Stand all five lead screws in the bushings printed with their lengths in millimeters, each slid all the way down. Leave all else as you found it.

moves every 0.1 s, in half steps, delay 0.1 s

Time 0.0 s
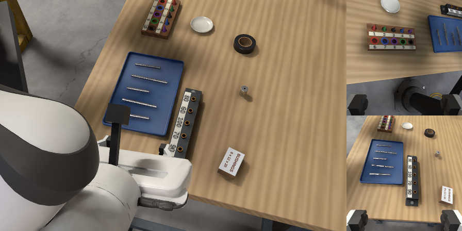C558 R486624313524550583597488479080e368554304 L463633467549572451468462413080e353556419

hold
R499500504493496494500
R499502512484490483500
R496504522473480471500
R496506530462472460500
R495508534455466454500
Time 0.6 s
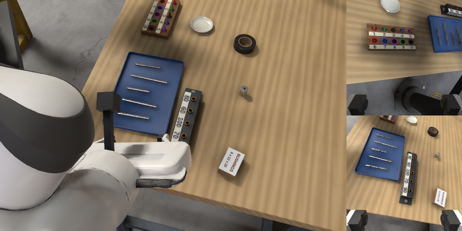C558 R486625316524558578595470493080e364556305 L463633467549572451468462413080e353556419

R492508535454460456500
R495508534454456458500
R495506534456452458500e474518503
R492506535457450461500
R494508536459448463500
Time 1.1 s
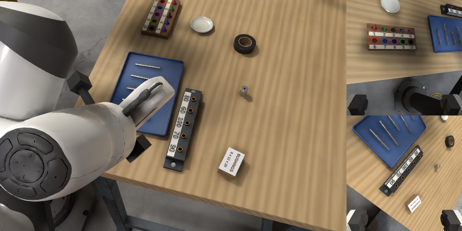C558 R484627325524577558566443548080e355562305 L463633467549572451468462413080e353556419

R495506534458446465500
R495506534459446468500
R494504536461444470500
R495506534462442473500e500500494
R495506534462440473500e502498494
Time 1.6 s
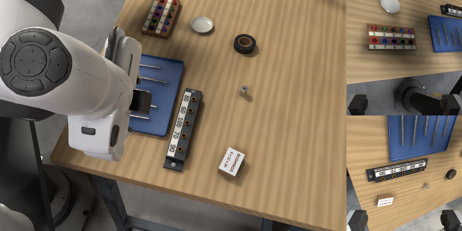C558 R482629335525589539510458590080e353563302 L463633467549572451468462413080e353556419

R495506534463438475500e505496491
R495506534465438477500
R494506536464438479500
R494504536464436481500
R495506534464434481500
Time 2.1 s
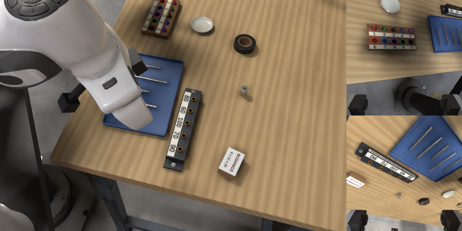C558 R481630344527594521448496585080e354562300 L463633467549572451468462413080e353556419

R495506534465434484500e512490495
R494506536465436484500
R494504536466436486500
R494504536466434488500
R496504534464434488500
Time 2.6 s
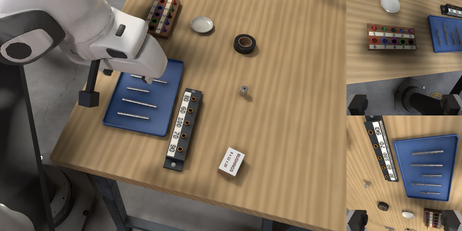C558 R479632354532594508410528532080e359558298 L463633467549572451468462413080e353556419

R496506536464436488500e516490502
R494506536464436488500e515492506
R494506536463434490500e518490503
R496504536463434491500e520490504
R495504538461436491500
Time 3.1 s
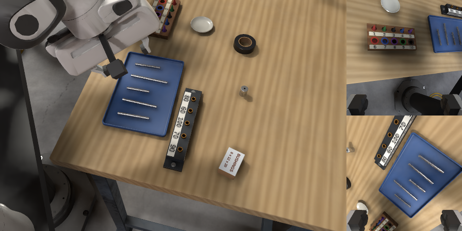C558 R478633364541591498416537461080e364555298 L463633467549572451468462413080e353556419

R493504538461438491500
R495504538461438491500
R495504538459438490500
R495506538459440492500
R495504532465452492500
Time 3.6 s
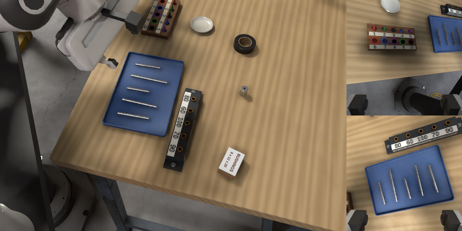C558 R476634375553585491460515410080e370553300 L463633467549572451468462413080e353556419

R498504522474466495500e507500512
R498502514484480498500
R500500506494492498500
R500500500
hold
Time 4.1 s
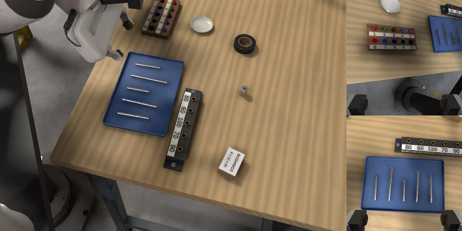C558 R476635379558581489483499401080e373552303 L463633467549572451468462413080e353556419

R500500500502502501460
R500514500502502501460
R500536500500500500460
R502568499499500502500
R502596501499502502460
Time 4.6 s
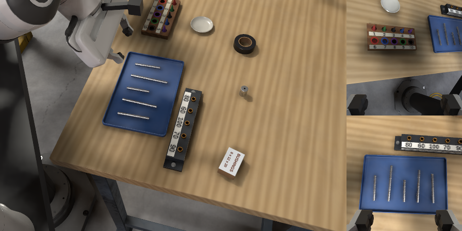C558 R476640379558581489482500402057e374551304 L463633467549572451468462413080e353556419

R502608501502502501477e549500560
R500610500502500501500e547506568
R498592499501500502500e541510560
R500564500
R498534499
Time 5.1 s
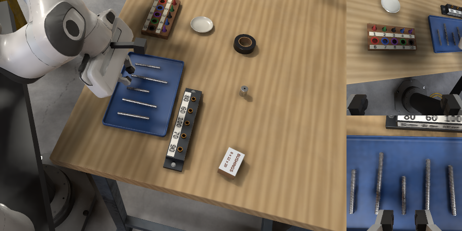C558 R476667379556582488480499402023e386552320 L464633467549572451468463413080e353556419

R500512500
hold
hold
R499502502
R499510502
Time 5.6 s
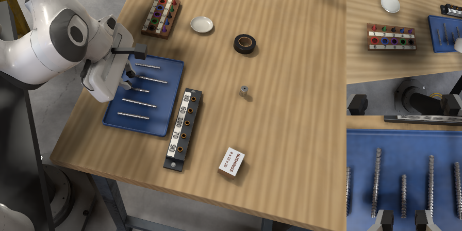C558 R476670379556582489480500402023e388553323 L463633467549572451468462413080e353556419

R500518500500502500500
R500526500
R500528500
R500524500
R501516498
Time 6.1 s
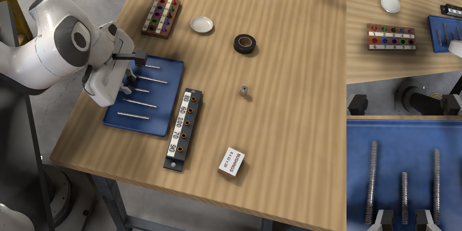C558 R476676379556582488479500402023e388556328 L463633467549572451468462413080e353556419

R500508500
hold
hold
R501500498500500500477
hold
R500500500
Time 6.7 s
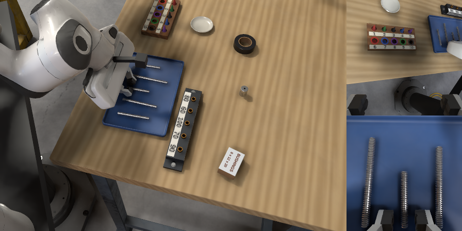C558 R476677379556582488480500402023e388557330 L463633467549572451468462413080e353556419

hold
hold
hold
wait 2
R502480501501500504500
R502460501502498509500
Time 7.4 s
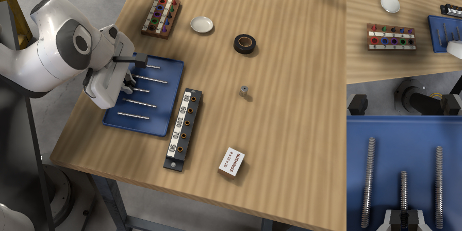C558 R476677379556582488480500402008e388557330 L463633467549572451468462413080e353556419

R502450499501498517500
R505450497501498525500 L500500500
R510458493503498534500e551474429
R513462489503498540500e530486452
R520460489503496549500e526492466
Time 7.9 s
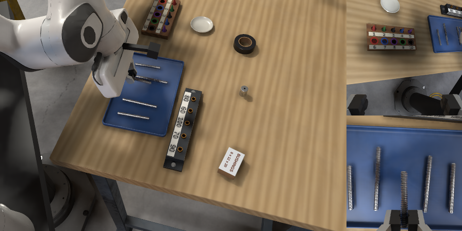C558 R478664378536593492483498402008e400547312 L464633467548572450467462413080e353556419

R532460482505496555500
R546464476507494564500
R558468471507494571500
R573480465508494573500
R580488460508494573500
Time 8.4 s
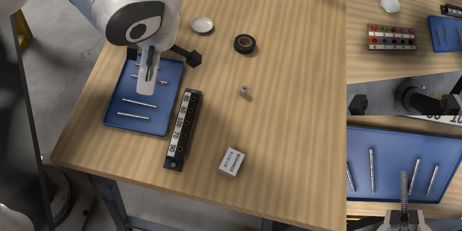C558 R489655372481598497491495401008e416547305 L463633467549572451468462413080e353556419

R585500458508494573500
R583510457506494573500
R567518461507494564500
R550520471505496554500
R532520482504496537500
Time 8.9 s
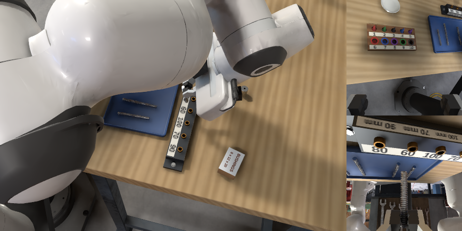C558 R510656362427569500499499400008e459566298 L464633467549572451468463413080e353556419

R519520491502496523500
R507510498
R504504499
hold
R500500500
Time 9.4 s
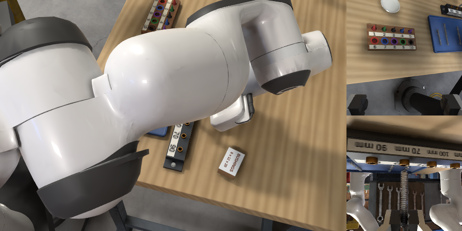C558 R513659360418558499501500400008e470579298 L463633467549572451468462413080e353556419

hold
R500504500
R500508500
R500512500
R500510500
R500510500
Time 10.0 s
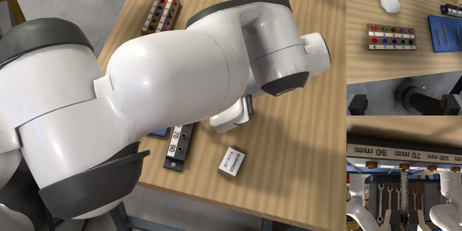C558 R513661360418558500501500400008e470580298 L463633467549572451468462413080e353556419

R500512500
R500512500
R500510500
R500510500
R500512500
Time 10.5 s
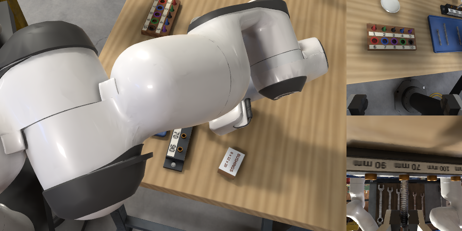C558 R513664360418558500501500400008e471581298 L463633467549572451468462413080e353556419

R500512500
R500510500
hold
R500500500
hold
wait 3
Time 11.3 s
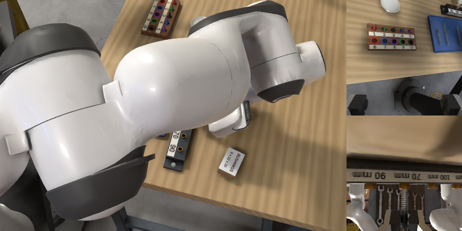C558 R513666360418558500501500400008e472582298 L463633467549572451468462413080e353556419

hold
R500500500500500500515
hold
hold
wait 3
R499478504499502496500
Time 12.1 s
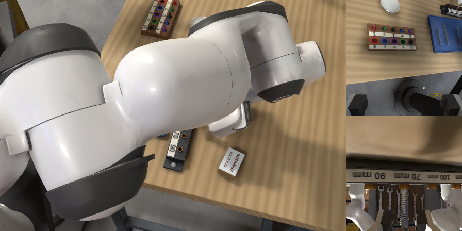C558 R513666360418558500501500400023e472582298 L463633467549572451468462413080e353556419

R497454512498502485500
R486446527496504462500
R473458544494506442500
R454474560494506434500
R443490569493506429500
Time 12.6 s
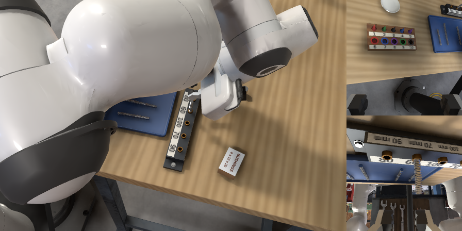C558 R510656365436576500497498400023e458566299 L463633467549572451468462413080e353556419

R435508575493508429500
R430518578494508427500
R433528574493506429500
R437530569494504434500
R446530559498504443500
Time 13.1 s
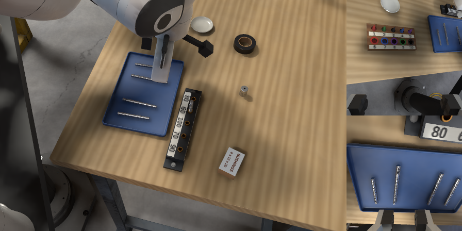C558 R493659385494600496488495401023e429550306 L463633467548572451468462413080e353556419

R455530548498502449500
R466528538497502453500
R472530532497502460500
R481528522499502468500
R487524515498502477500
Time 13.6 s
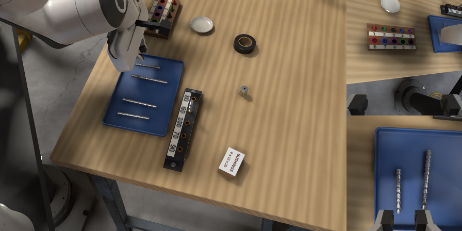C558 R482666397540591492482499402023e427551313 L463633467549572451468462413080e353556419

R494514507499500487500
hold
hold
hold
R500510500
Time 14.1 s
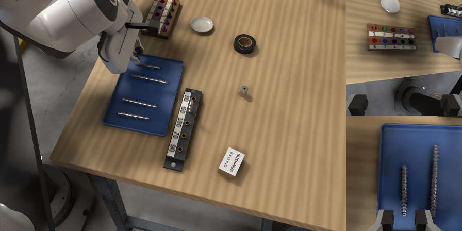C558 R480670399549587491482500402023e429553315 L463633467549572451468462413080e353556419

R500520500
R500528500
R498528499
R500524500
R499518502
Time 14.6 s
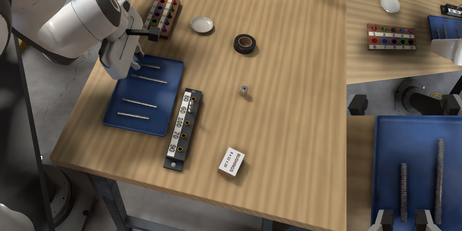C558 R480676399549587491482500402023e433555317 L464633467549572451468462413080e353556419

hold
hold
R501500498
R501500498500500500478
hold
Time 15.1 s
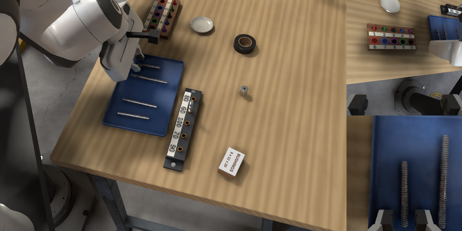C558 R480677399549587491482500402023e434556318 L463633467549572451468462413080e353556419

R500500500
hold
hold
hold
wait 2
R500482500500500506500
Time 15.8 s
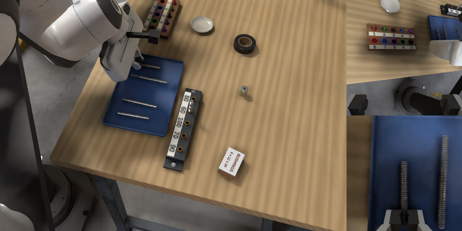C558 R480677399549587491482500402008e434556318 L463633467549572451468462413080e353556419

R501466496501498513500
R502458492502498521500
R506460487503498532500
R510460478502498542500
R513462470503496547500
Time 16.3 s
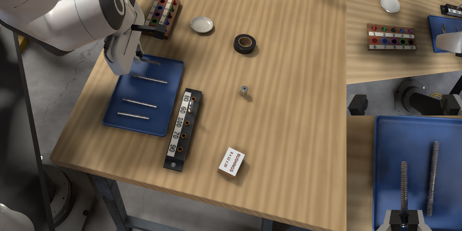C558 R481669398535593493484498401007e429552313 L464633467549572451468462413080e353556419

R520464458504496551500
R527466443505498555500
R538466424507496562500
R548466405507494569500
R554472393507496571500
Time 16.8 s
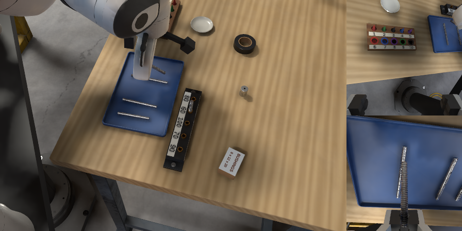C558 R487659384487599497490496401007e427550306 L463633467549572451468462413080e353556419

R557480389505496568500
R557488387504494568500e614552451
R557496389504494568500
R549502402503496561500
R539508422504496553500
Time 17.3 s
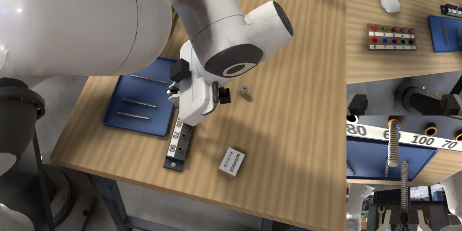C558 R502654355432574501498499400007e450560295 L463633467549572451468462413080e353556419

R525512449501494540500
R516516467499496525500
R504510485499498512500
hold
hold
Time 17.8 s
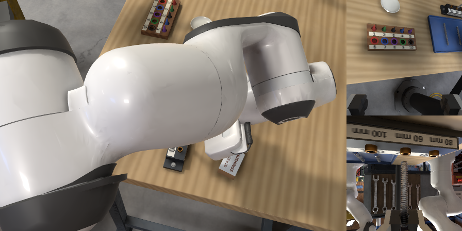C558 R509656342413550500500500400007e466574290 L464633467549572451468462413080e353556419

hold
hold
R502504501
R502506501
R500510500
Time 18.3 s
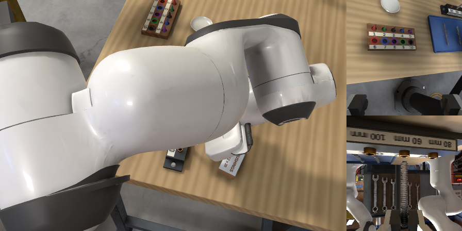C558 R509657342413550499501500400007e467574290 L463633467549572451468462413080e353556419

R500510500
R499512502
R499512502
R500510500
R500510500
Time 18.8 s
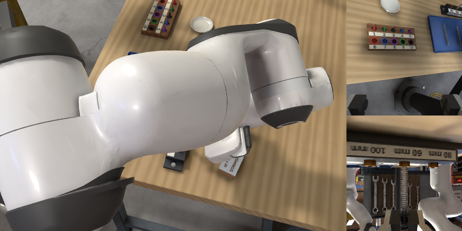C558 R509660342413550499501500400007e468576290 L463633467549572451468462413080e353556419

R500510500
R500510500
R500510500
R500510500
R500508500
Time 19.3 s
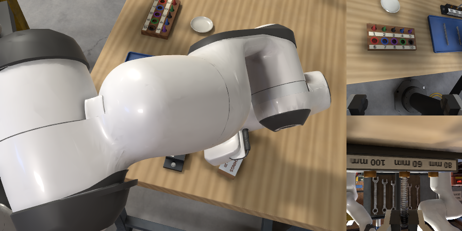C558 R509663342413550499501500400007e468577290 L463633467549572451468462413080e353556419

hold
R500500500
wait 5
R500500500500500500515
hold
hold
hold
hold
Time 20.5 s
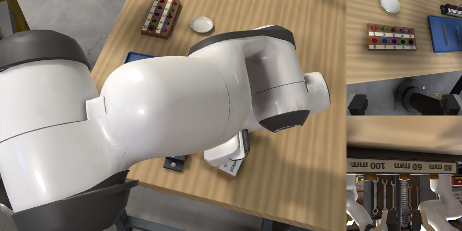C558 R509663342413550499501500400022e469577290 L463633467549572451468462413080e353556419

hold
R499480502500500494500
R497460503499502487500
R487450511497504468500
R474460518496504449500
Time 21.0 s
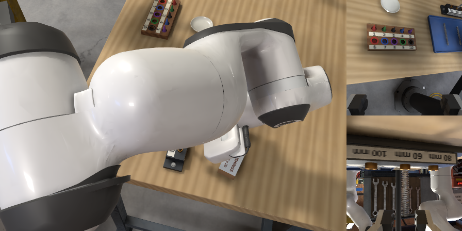C558 R508659343416554500500500400022e465573290 L463633467549572451468462413080e353556419

R456472523495506438500
R447488526493506436500
R438504528493506436500
R431514530494506434500
R427526529494508434500
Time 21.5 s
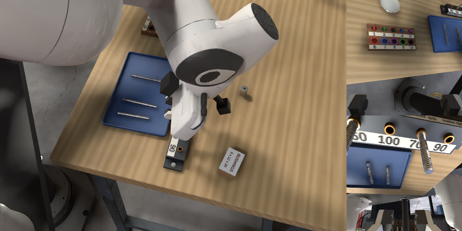C558 R497654349455589500494496400022e428549298 L464633467548572451468462413080e353556419

R427532529492508433500
R432536528492506433500
R438536526494506434500
R448538521495506436500e389532531
R458536517496504443500e402542545
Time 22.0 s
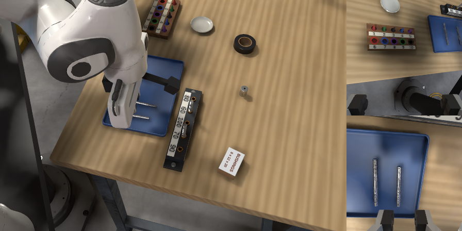C558 R478662357514599494484497401022e387548308 L463633467548572451468462413080e353556419

R470532512496502457500e432538543
R483526508497500474500e462528533
R493516504499500489500
hold
hold
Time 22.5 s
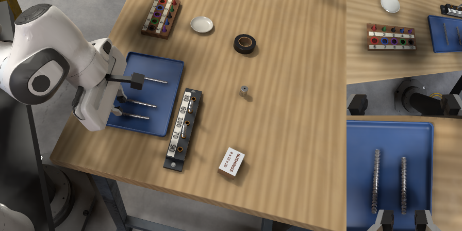C558 R471670360546588490480500402022e371557318 L463633467549572451468462413080e353556419

hold
R500512500
R500522500
R500528500
R500528500
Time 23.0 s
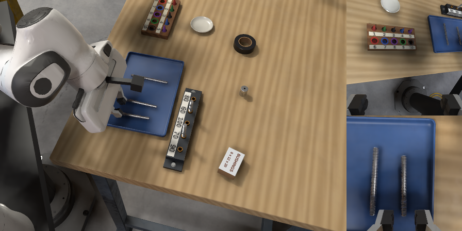C558 R471672360546588490480500402022e373556320 L464633467549572451468462413080e353556419

R500522500
R499516502
hold
R500502500
hold
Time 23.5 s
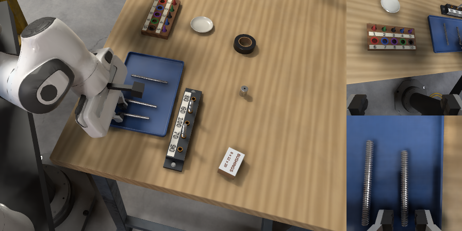C558 R471677360546588490481500402022e377557324 L464633467549572451468462413080e353556419

R500500500500498500478
hold
hold
hold
hold
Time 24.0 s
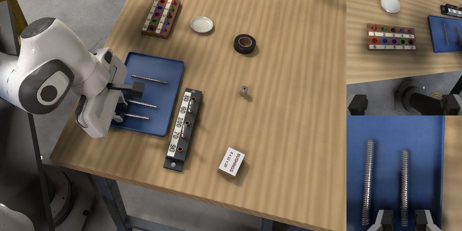C558 R471677360546588491481500402022e377557324 L463633467549572451468462413080e353556419

hold
hold
hold
R500488500502500501500
R502472501503500505500
R504458501502502513500
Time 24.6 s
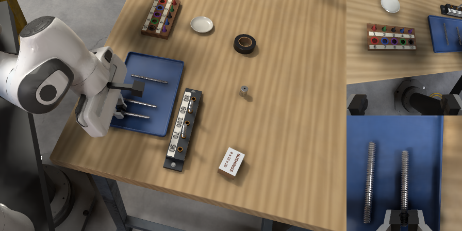C558 R471675360545589492482500402008e377556323 L463633467549572451468462413080e353556419

R506450502504502522500
R512444503507502540500e531470436
R521440506512502553500e553470446
R537442510515502563500e583472463
R549446512516502567500
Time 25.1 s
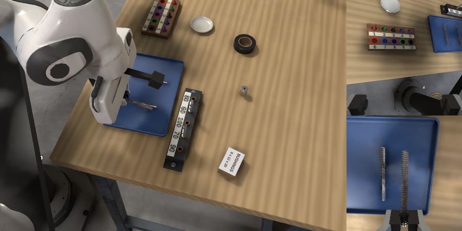C558 R475661361513599499481501402008e383549308 L463633467549572451468462413080e353556419

R567456513516504569500
R579464514516504569500
R589476515516502567500
R596484515516502567500
R594494514516502567500
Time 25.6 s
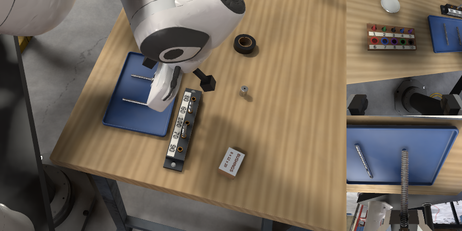C558 R494651365454588512478502402008e424548301 L463633467549572451468463413080e353556419

R588504513517504565500
R572510510515504558500
R554514507512502547500
R534516505510500532500
R519516505507500521500
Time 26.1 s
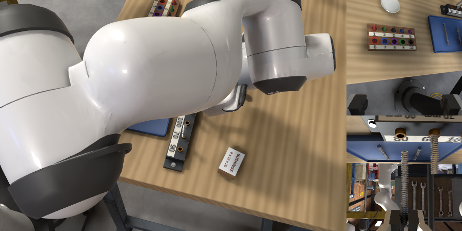C558 R514652368418553522475501403008e466574296 L464633467549572451468463413080e353556419

R510508503
hold
R500498500
hold
hold
R500504500
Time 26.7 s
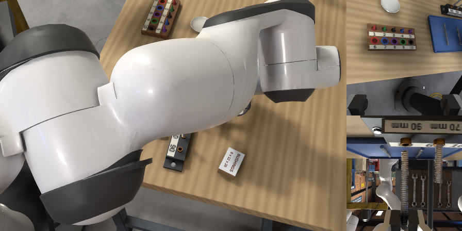C558 R515654368415547523475502403008e471581297 L464633467549572451468462413080e353556419

R502508501
R500510500
R500510500
R500510500
R500512500
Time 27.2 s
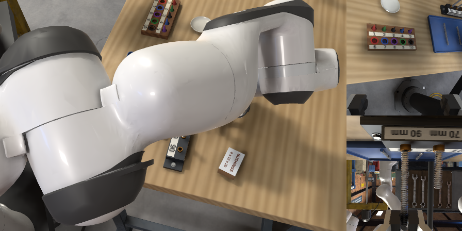C558 R515656368415547523475502403008e472582297 L463633467549572451468462413080e353556419

R500512500
R500510500
R500510500
R500510500
R500510500
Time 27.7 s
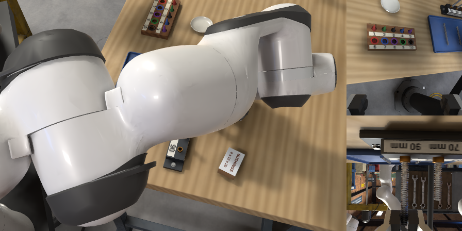C558 R515659368415547523475502403008e472583297 L463633467549572451468462413080e353556419

R500510500
hold
R500502500
hold
hold
R500502500500500500515
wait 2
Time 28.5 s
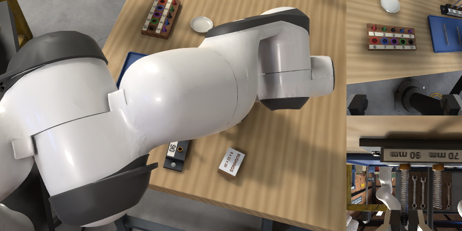C558 R515661368415547523475502403008e473584297 L463633467549572451468462413080e353556419

hold
hold
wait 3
R500478500498500493500
R496458499496500484500
R481450501491500466500
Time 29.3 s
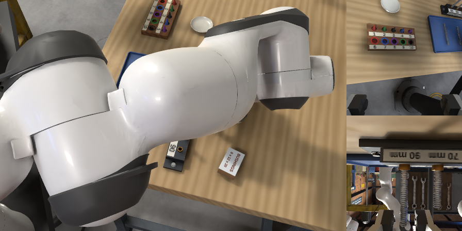C558 R515660368415548523475502403023e472582297 L464633467549572451468462413080e353556419

R466464501486502448500
R449478502483502437500
R435494502481500434500
R424512503481500434500
R418522504482500432500
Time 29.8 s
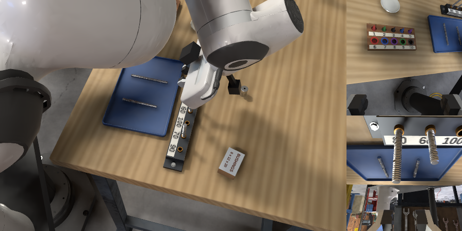C558 R505652369446583515475501403023e444556299 L464633467548572451468462413080e353556419

R418534504480500432500
R418540502480500432500
R425542501481500434500
R432540504483500437500e404502523
R446538505485500442500
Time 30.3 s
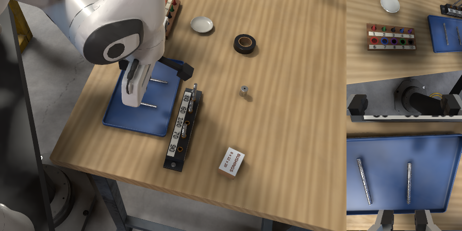C558 R484660369505600499474500403023e406546305 L463633467548572450467462413080e353556419

R460534503487498451500
R475532501491498466500
R485526502495498480500
R491516502498500491500
R496506499499500498500
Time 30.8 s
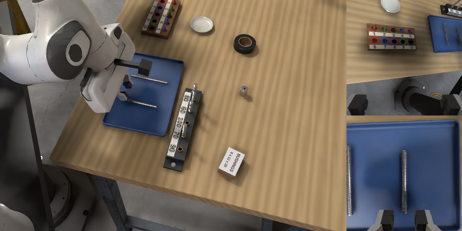C558 R474669370543590489475500403023e391549314 L463633467549572451468462413080e353556419

R500500500
hold
hold
hold
R500510500
R500520500
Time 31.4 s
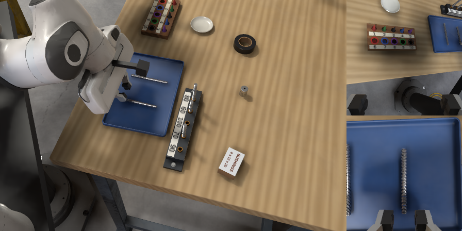C558 R474670370544589488475500403023e390549315 L463633467549572451468462413080e353556419

R500526500
R500528500
R500524500
R500516500
R500508500
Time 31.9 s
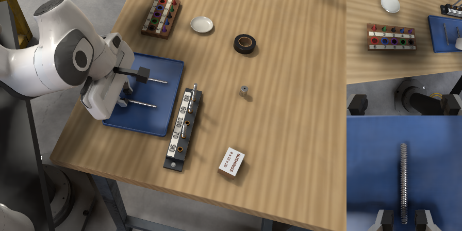C558 R474676370544589488474500403023e394551320 L464633467549572451468462413080e353556419

hold
R500500500
R500500500502500501478
hold
hold
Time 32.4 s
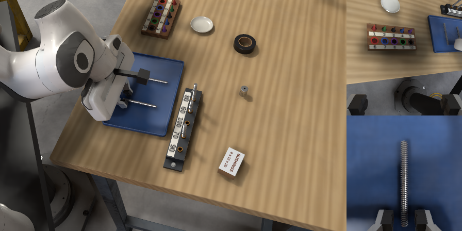C558 R474677370544589489475500403023e395551321 L463633467549572451468462413080e353556419

hold
hold
hold
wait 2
R500490500
R500478500501500502500
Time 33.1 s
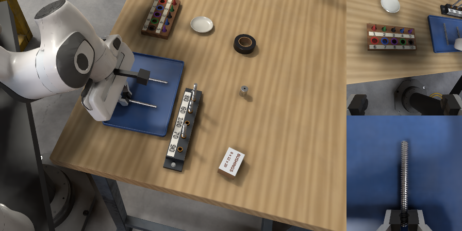C558 R474677370544589489475500403008e395551321 L463633467549572451468462413080e353556419

R501468498505502505500
R503462497507506510500
R504456495513510520500e496486449
R507452491519514528500e492488448
R513450485526518534500e496490447
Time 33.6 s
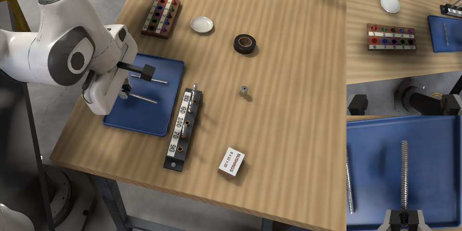C558 R474667369532595495469506405008e395547310 L464633467548572450467462413080e353556419

R519450478530520540500e500492450
R528450468534522547500e508494457
R537450459537524552500
R548458447541524553500
R555464439541526553500
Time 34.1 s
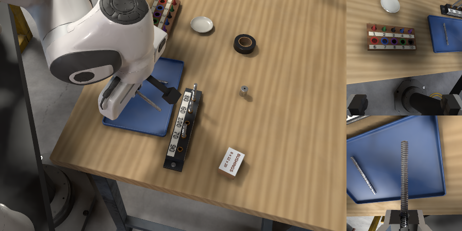C558 R482654360494597523447516417008e396545297 L463633467549572451468462413080e353556419

R563474433541526553500
R566482427541524553500
R566490427541524553500
R563496433540524551500
R551504444535522543500
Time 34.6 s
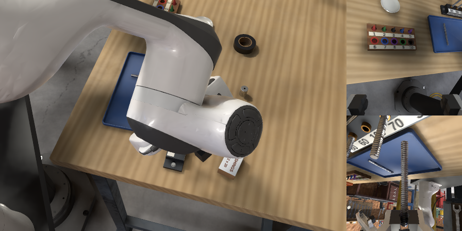C558 R498649342461570560422511438008e416546294 L463633467549572451468462413080e353556419

R539508457529518535500
R527510472520512524500
R517514484512506516500
R507510491506504508500
hold
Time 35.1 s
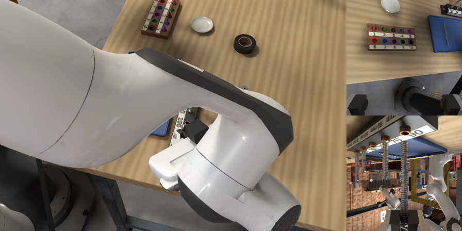C558 R506652333455546577414501449008e436552292 L464633467549572451468462413080e353556419

R500498500
hold
hold
R500504500
R502508501
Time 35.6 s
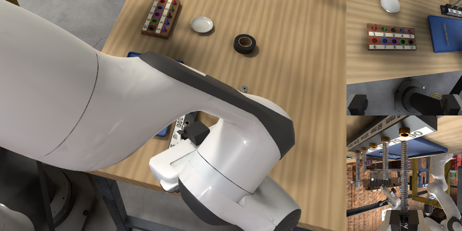C558 R506651333455545577414501450008e437552291 L463633467549572451468462413080e353556419

R502510501
R500510500
R500510500
R500510500
R500510500
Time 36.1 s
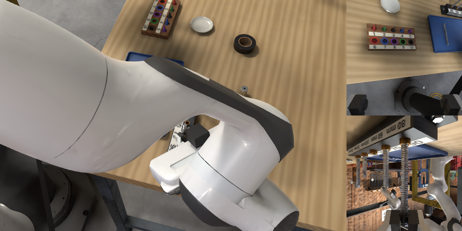C558 R506654333455545577414501450008e439553292 L463633467549572451468462413080e353556419

R500510500
R500512500
R500512500
R500510500
R500510500
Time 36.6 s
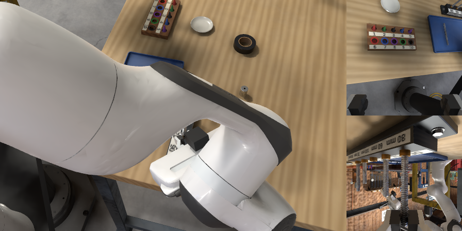C558 R506657333455545577414501450008e440553292 L463633467549572451468462413080e353556419

hold
hold
R500502500500500500515
hold
hold
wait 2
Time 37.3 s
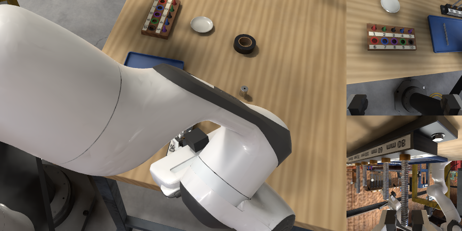C558 R506658333455545577414501450023e441554292 L463633467549572451468462413080e353556419

hold
hold
hold
R499476504495496495500
R497456510490492485500
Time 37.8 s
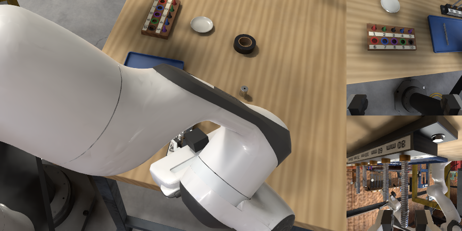C558 R506658333455545577414501449023e441554292 L464633467549572451468462413080e353556419

R486452527478486469500
R476468547465480457500
R466484569459476449500
R460500582459474447500
R457518592459474447500
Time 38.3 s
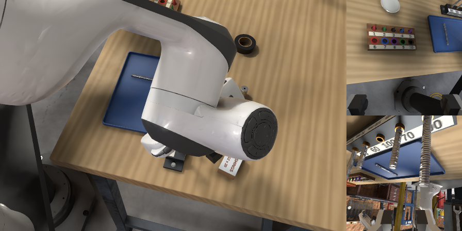C558 R501649345466578553427514433023e421547295 L463633467549572451468462413080e353556419

R452526601458474444500
R450536602458474444500
R453540599459476447500
R461540587466478453500
R466534574472480459500
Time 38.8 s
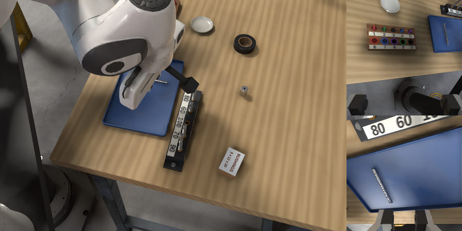C558 R488658371502599514453514413023e410545300 L464633467549572451468462413080e353556419

R471530556475482464500
R476530547478484469500
R482530541477484471500
R486530535479486471500
R490528528484488475500
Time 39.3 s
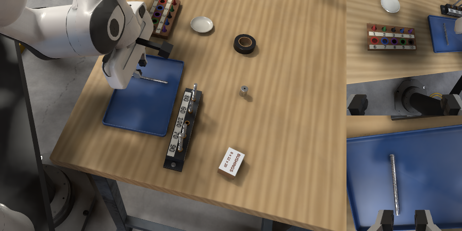C558 R482666385533594494470504405023e417548307 L463633467549572451468462413080e353556419

R493524519489490480500
R497514510493494490500
hold
R500500500
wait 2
R500500500
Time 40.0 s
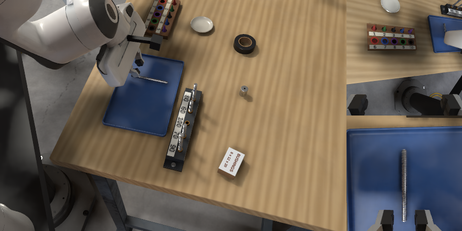C558 R481670389544589489476500403023e423550311 L463633467549572451468462413080e353556419

R500506500
R498514499
R498524499
R500528500
R500526500
R500520500
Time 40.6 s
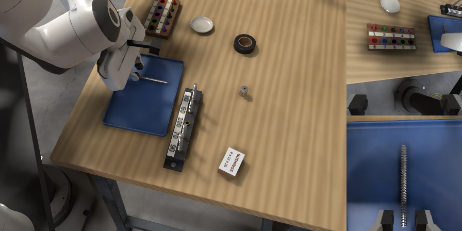C558 R480674389544589489476500403023e427551313 L463633467549572451468462413080e353556419

R499512502
hold
hold
R498500499500500500477
hold
hold
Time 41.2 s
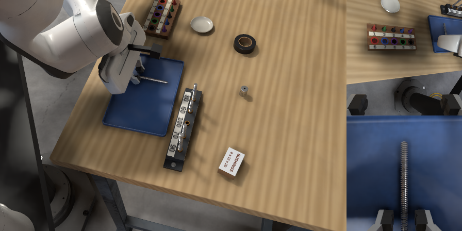C558 R480677389544589489476500403023e429553314 L463633467549572451468462413080e353556419

hold
hold
hold
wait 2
R500486500501500504500
R501472498502498509500
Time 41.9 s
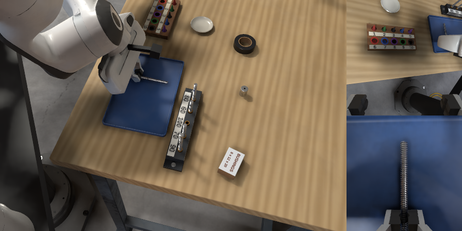C558 R480677389544589489476500403008e429552314 L463633467549572451468462413080e353556419

R501466496501498517500
R504468495503498526500
R506468493505496533500
R507468490504496537500
R513466485505496541500
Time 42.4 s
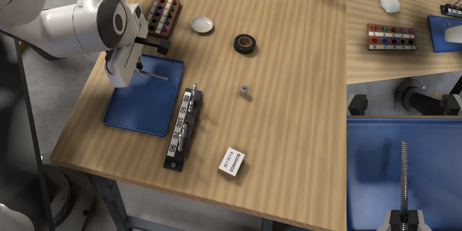C558 R481669388527596492479498402008e423549310 L463633467549572451468462413080e353556419

R516464480505496547500
R521462469507494556500
R530460461507494562500
R540460449508494567500
R548462441507492569500e591528478
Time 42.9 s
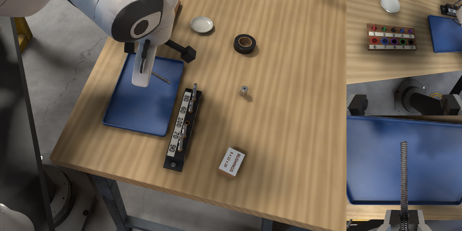C558 R486659381481598498487495401008e425549306 L463633467549572451468462413080e353556419

R554468434507492569500e612544472
R557474431505494568500
R558482429505494568500
R558488429507492564500
R552498434504494553500
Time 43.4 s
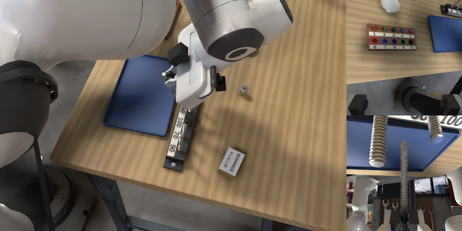C558 R500650364428569501497498400008e452561300 L463633467549572451468462413080e353556419

R545506444502494538500
R532512461500496521500
R519514476497498510500
R508510488
hold
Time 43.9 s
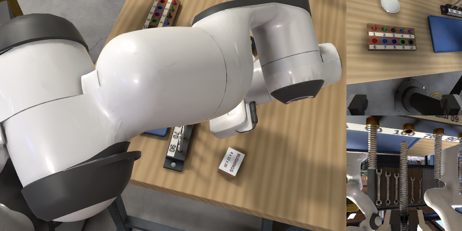C558 R511651351411545500500501400008e469578297 L463633467549572451468462413080e353556419

hold
hold
R500502500
R500506500
R500510500
R500512500
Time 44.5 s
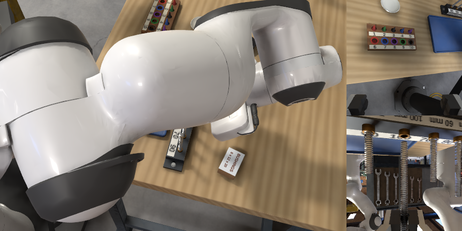C558 R511652351411545499501500400008e469578297 L463633467549572451468462413080e353556419

R500510500
R500510500
R500510500
R500512500
R500512500
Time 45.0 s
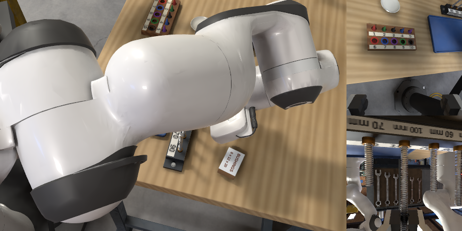C558 R511655351411545499501500400008e470579297 L463633467549572451468462413080e353556419

R500512500
R500510500
R500510500
R500508500
hold
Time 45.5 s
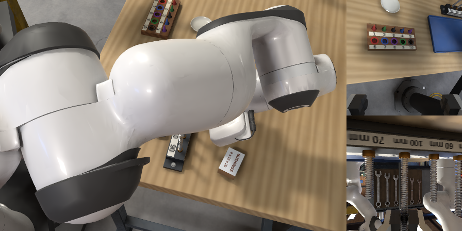C558 R511658351411545499501500400008e471581297 L463633467549572451468462413080e353556419

R500500500
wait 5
R500500500500500500515
hold
hold
hold
R501496498
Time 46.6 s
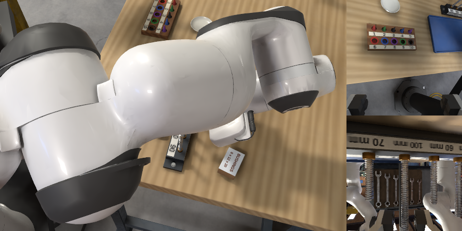C558 R511658351411545499501500400023e471581297 L463633467549572451468462413080e353556419

R502480499
R503458497501500498500
R496438493501500490500
R489428487499500481500
R484432483499500473500
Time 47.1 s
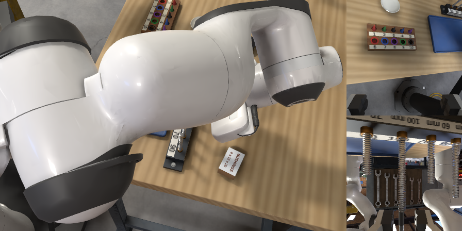C558 R511650350412548499501500400023e467576296 L464633467549572451468462413080e353556419

R481448478501500469500
R478458475501500467500
R476464474500500465500
R474472474500500465500
R472478473499500466500
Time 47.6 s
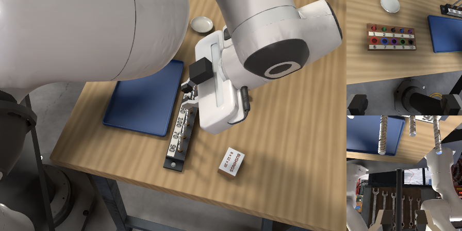C558 R506636344430571500501500400023e445556295 L464633467548572451468462413080e353556419

R476484474499500475500
R481486478499500483500
R492494485500500492500
hold
hold
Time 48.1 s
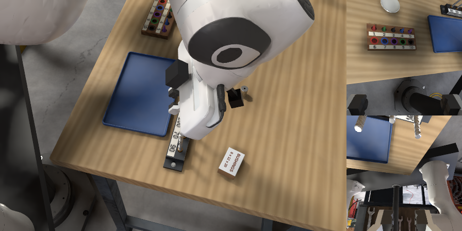C558 R500632338445584500501500400023e424548297 L463633467549572451468462413080e353556419

R499500502
hold
R499498502
R499498502
hold
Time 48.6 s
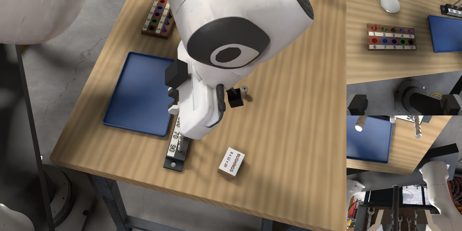C558 R500632338445584500501500400023e424548297 L463633467549572451468462413080e353556419

hold
hold
hold
hold
hold
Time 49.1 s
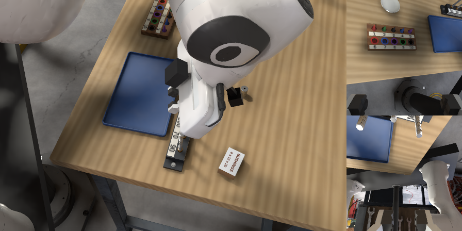C558 R500632338445584500501500400023e424548297 L463633467549572451468462413080e353556419

hold
hold
hold
hold
hold
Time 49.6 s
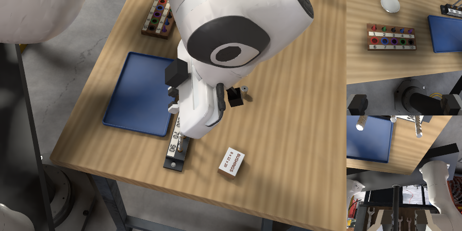C558 R500632338445584500501500400023e424548297 L463633467549572451468462413080e353556419

done
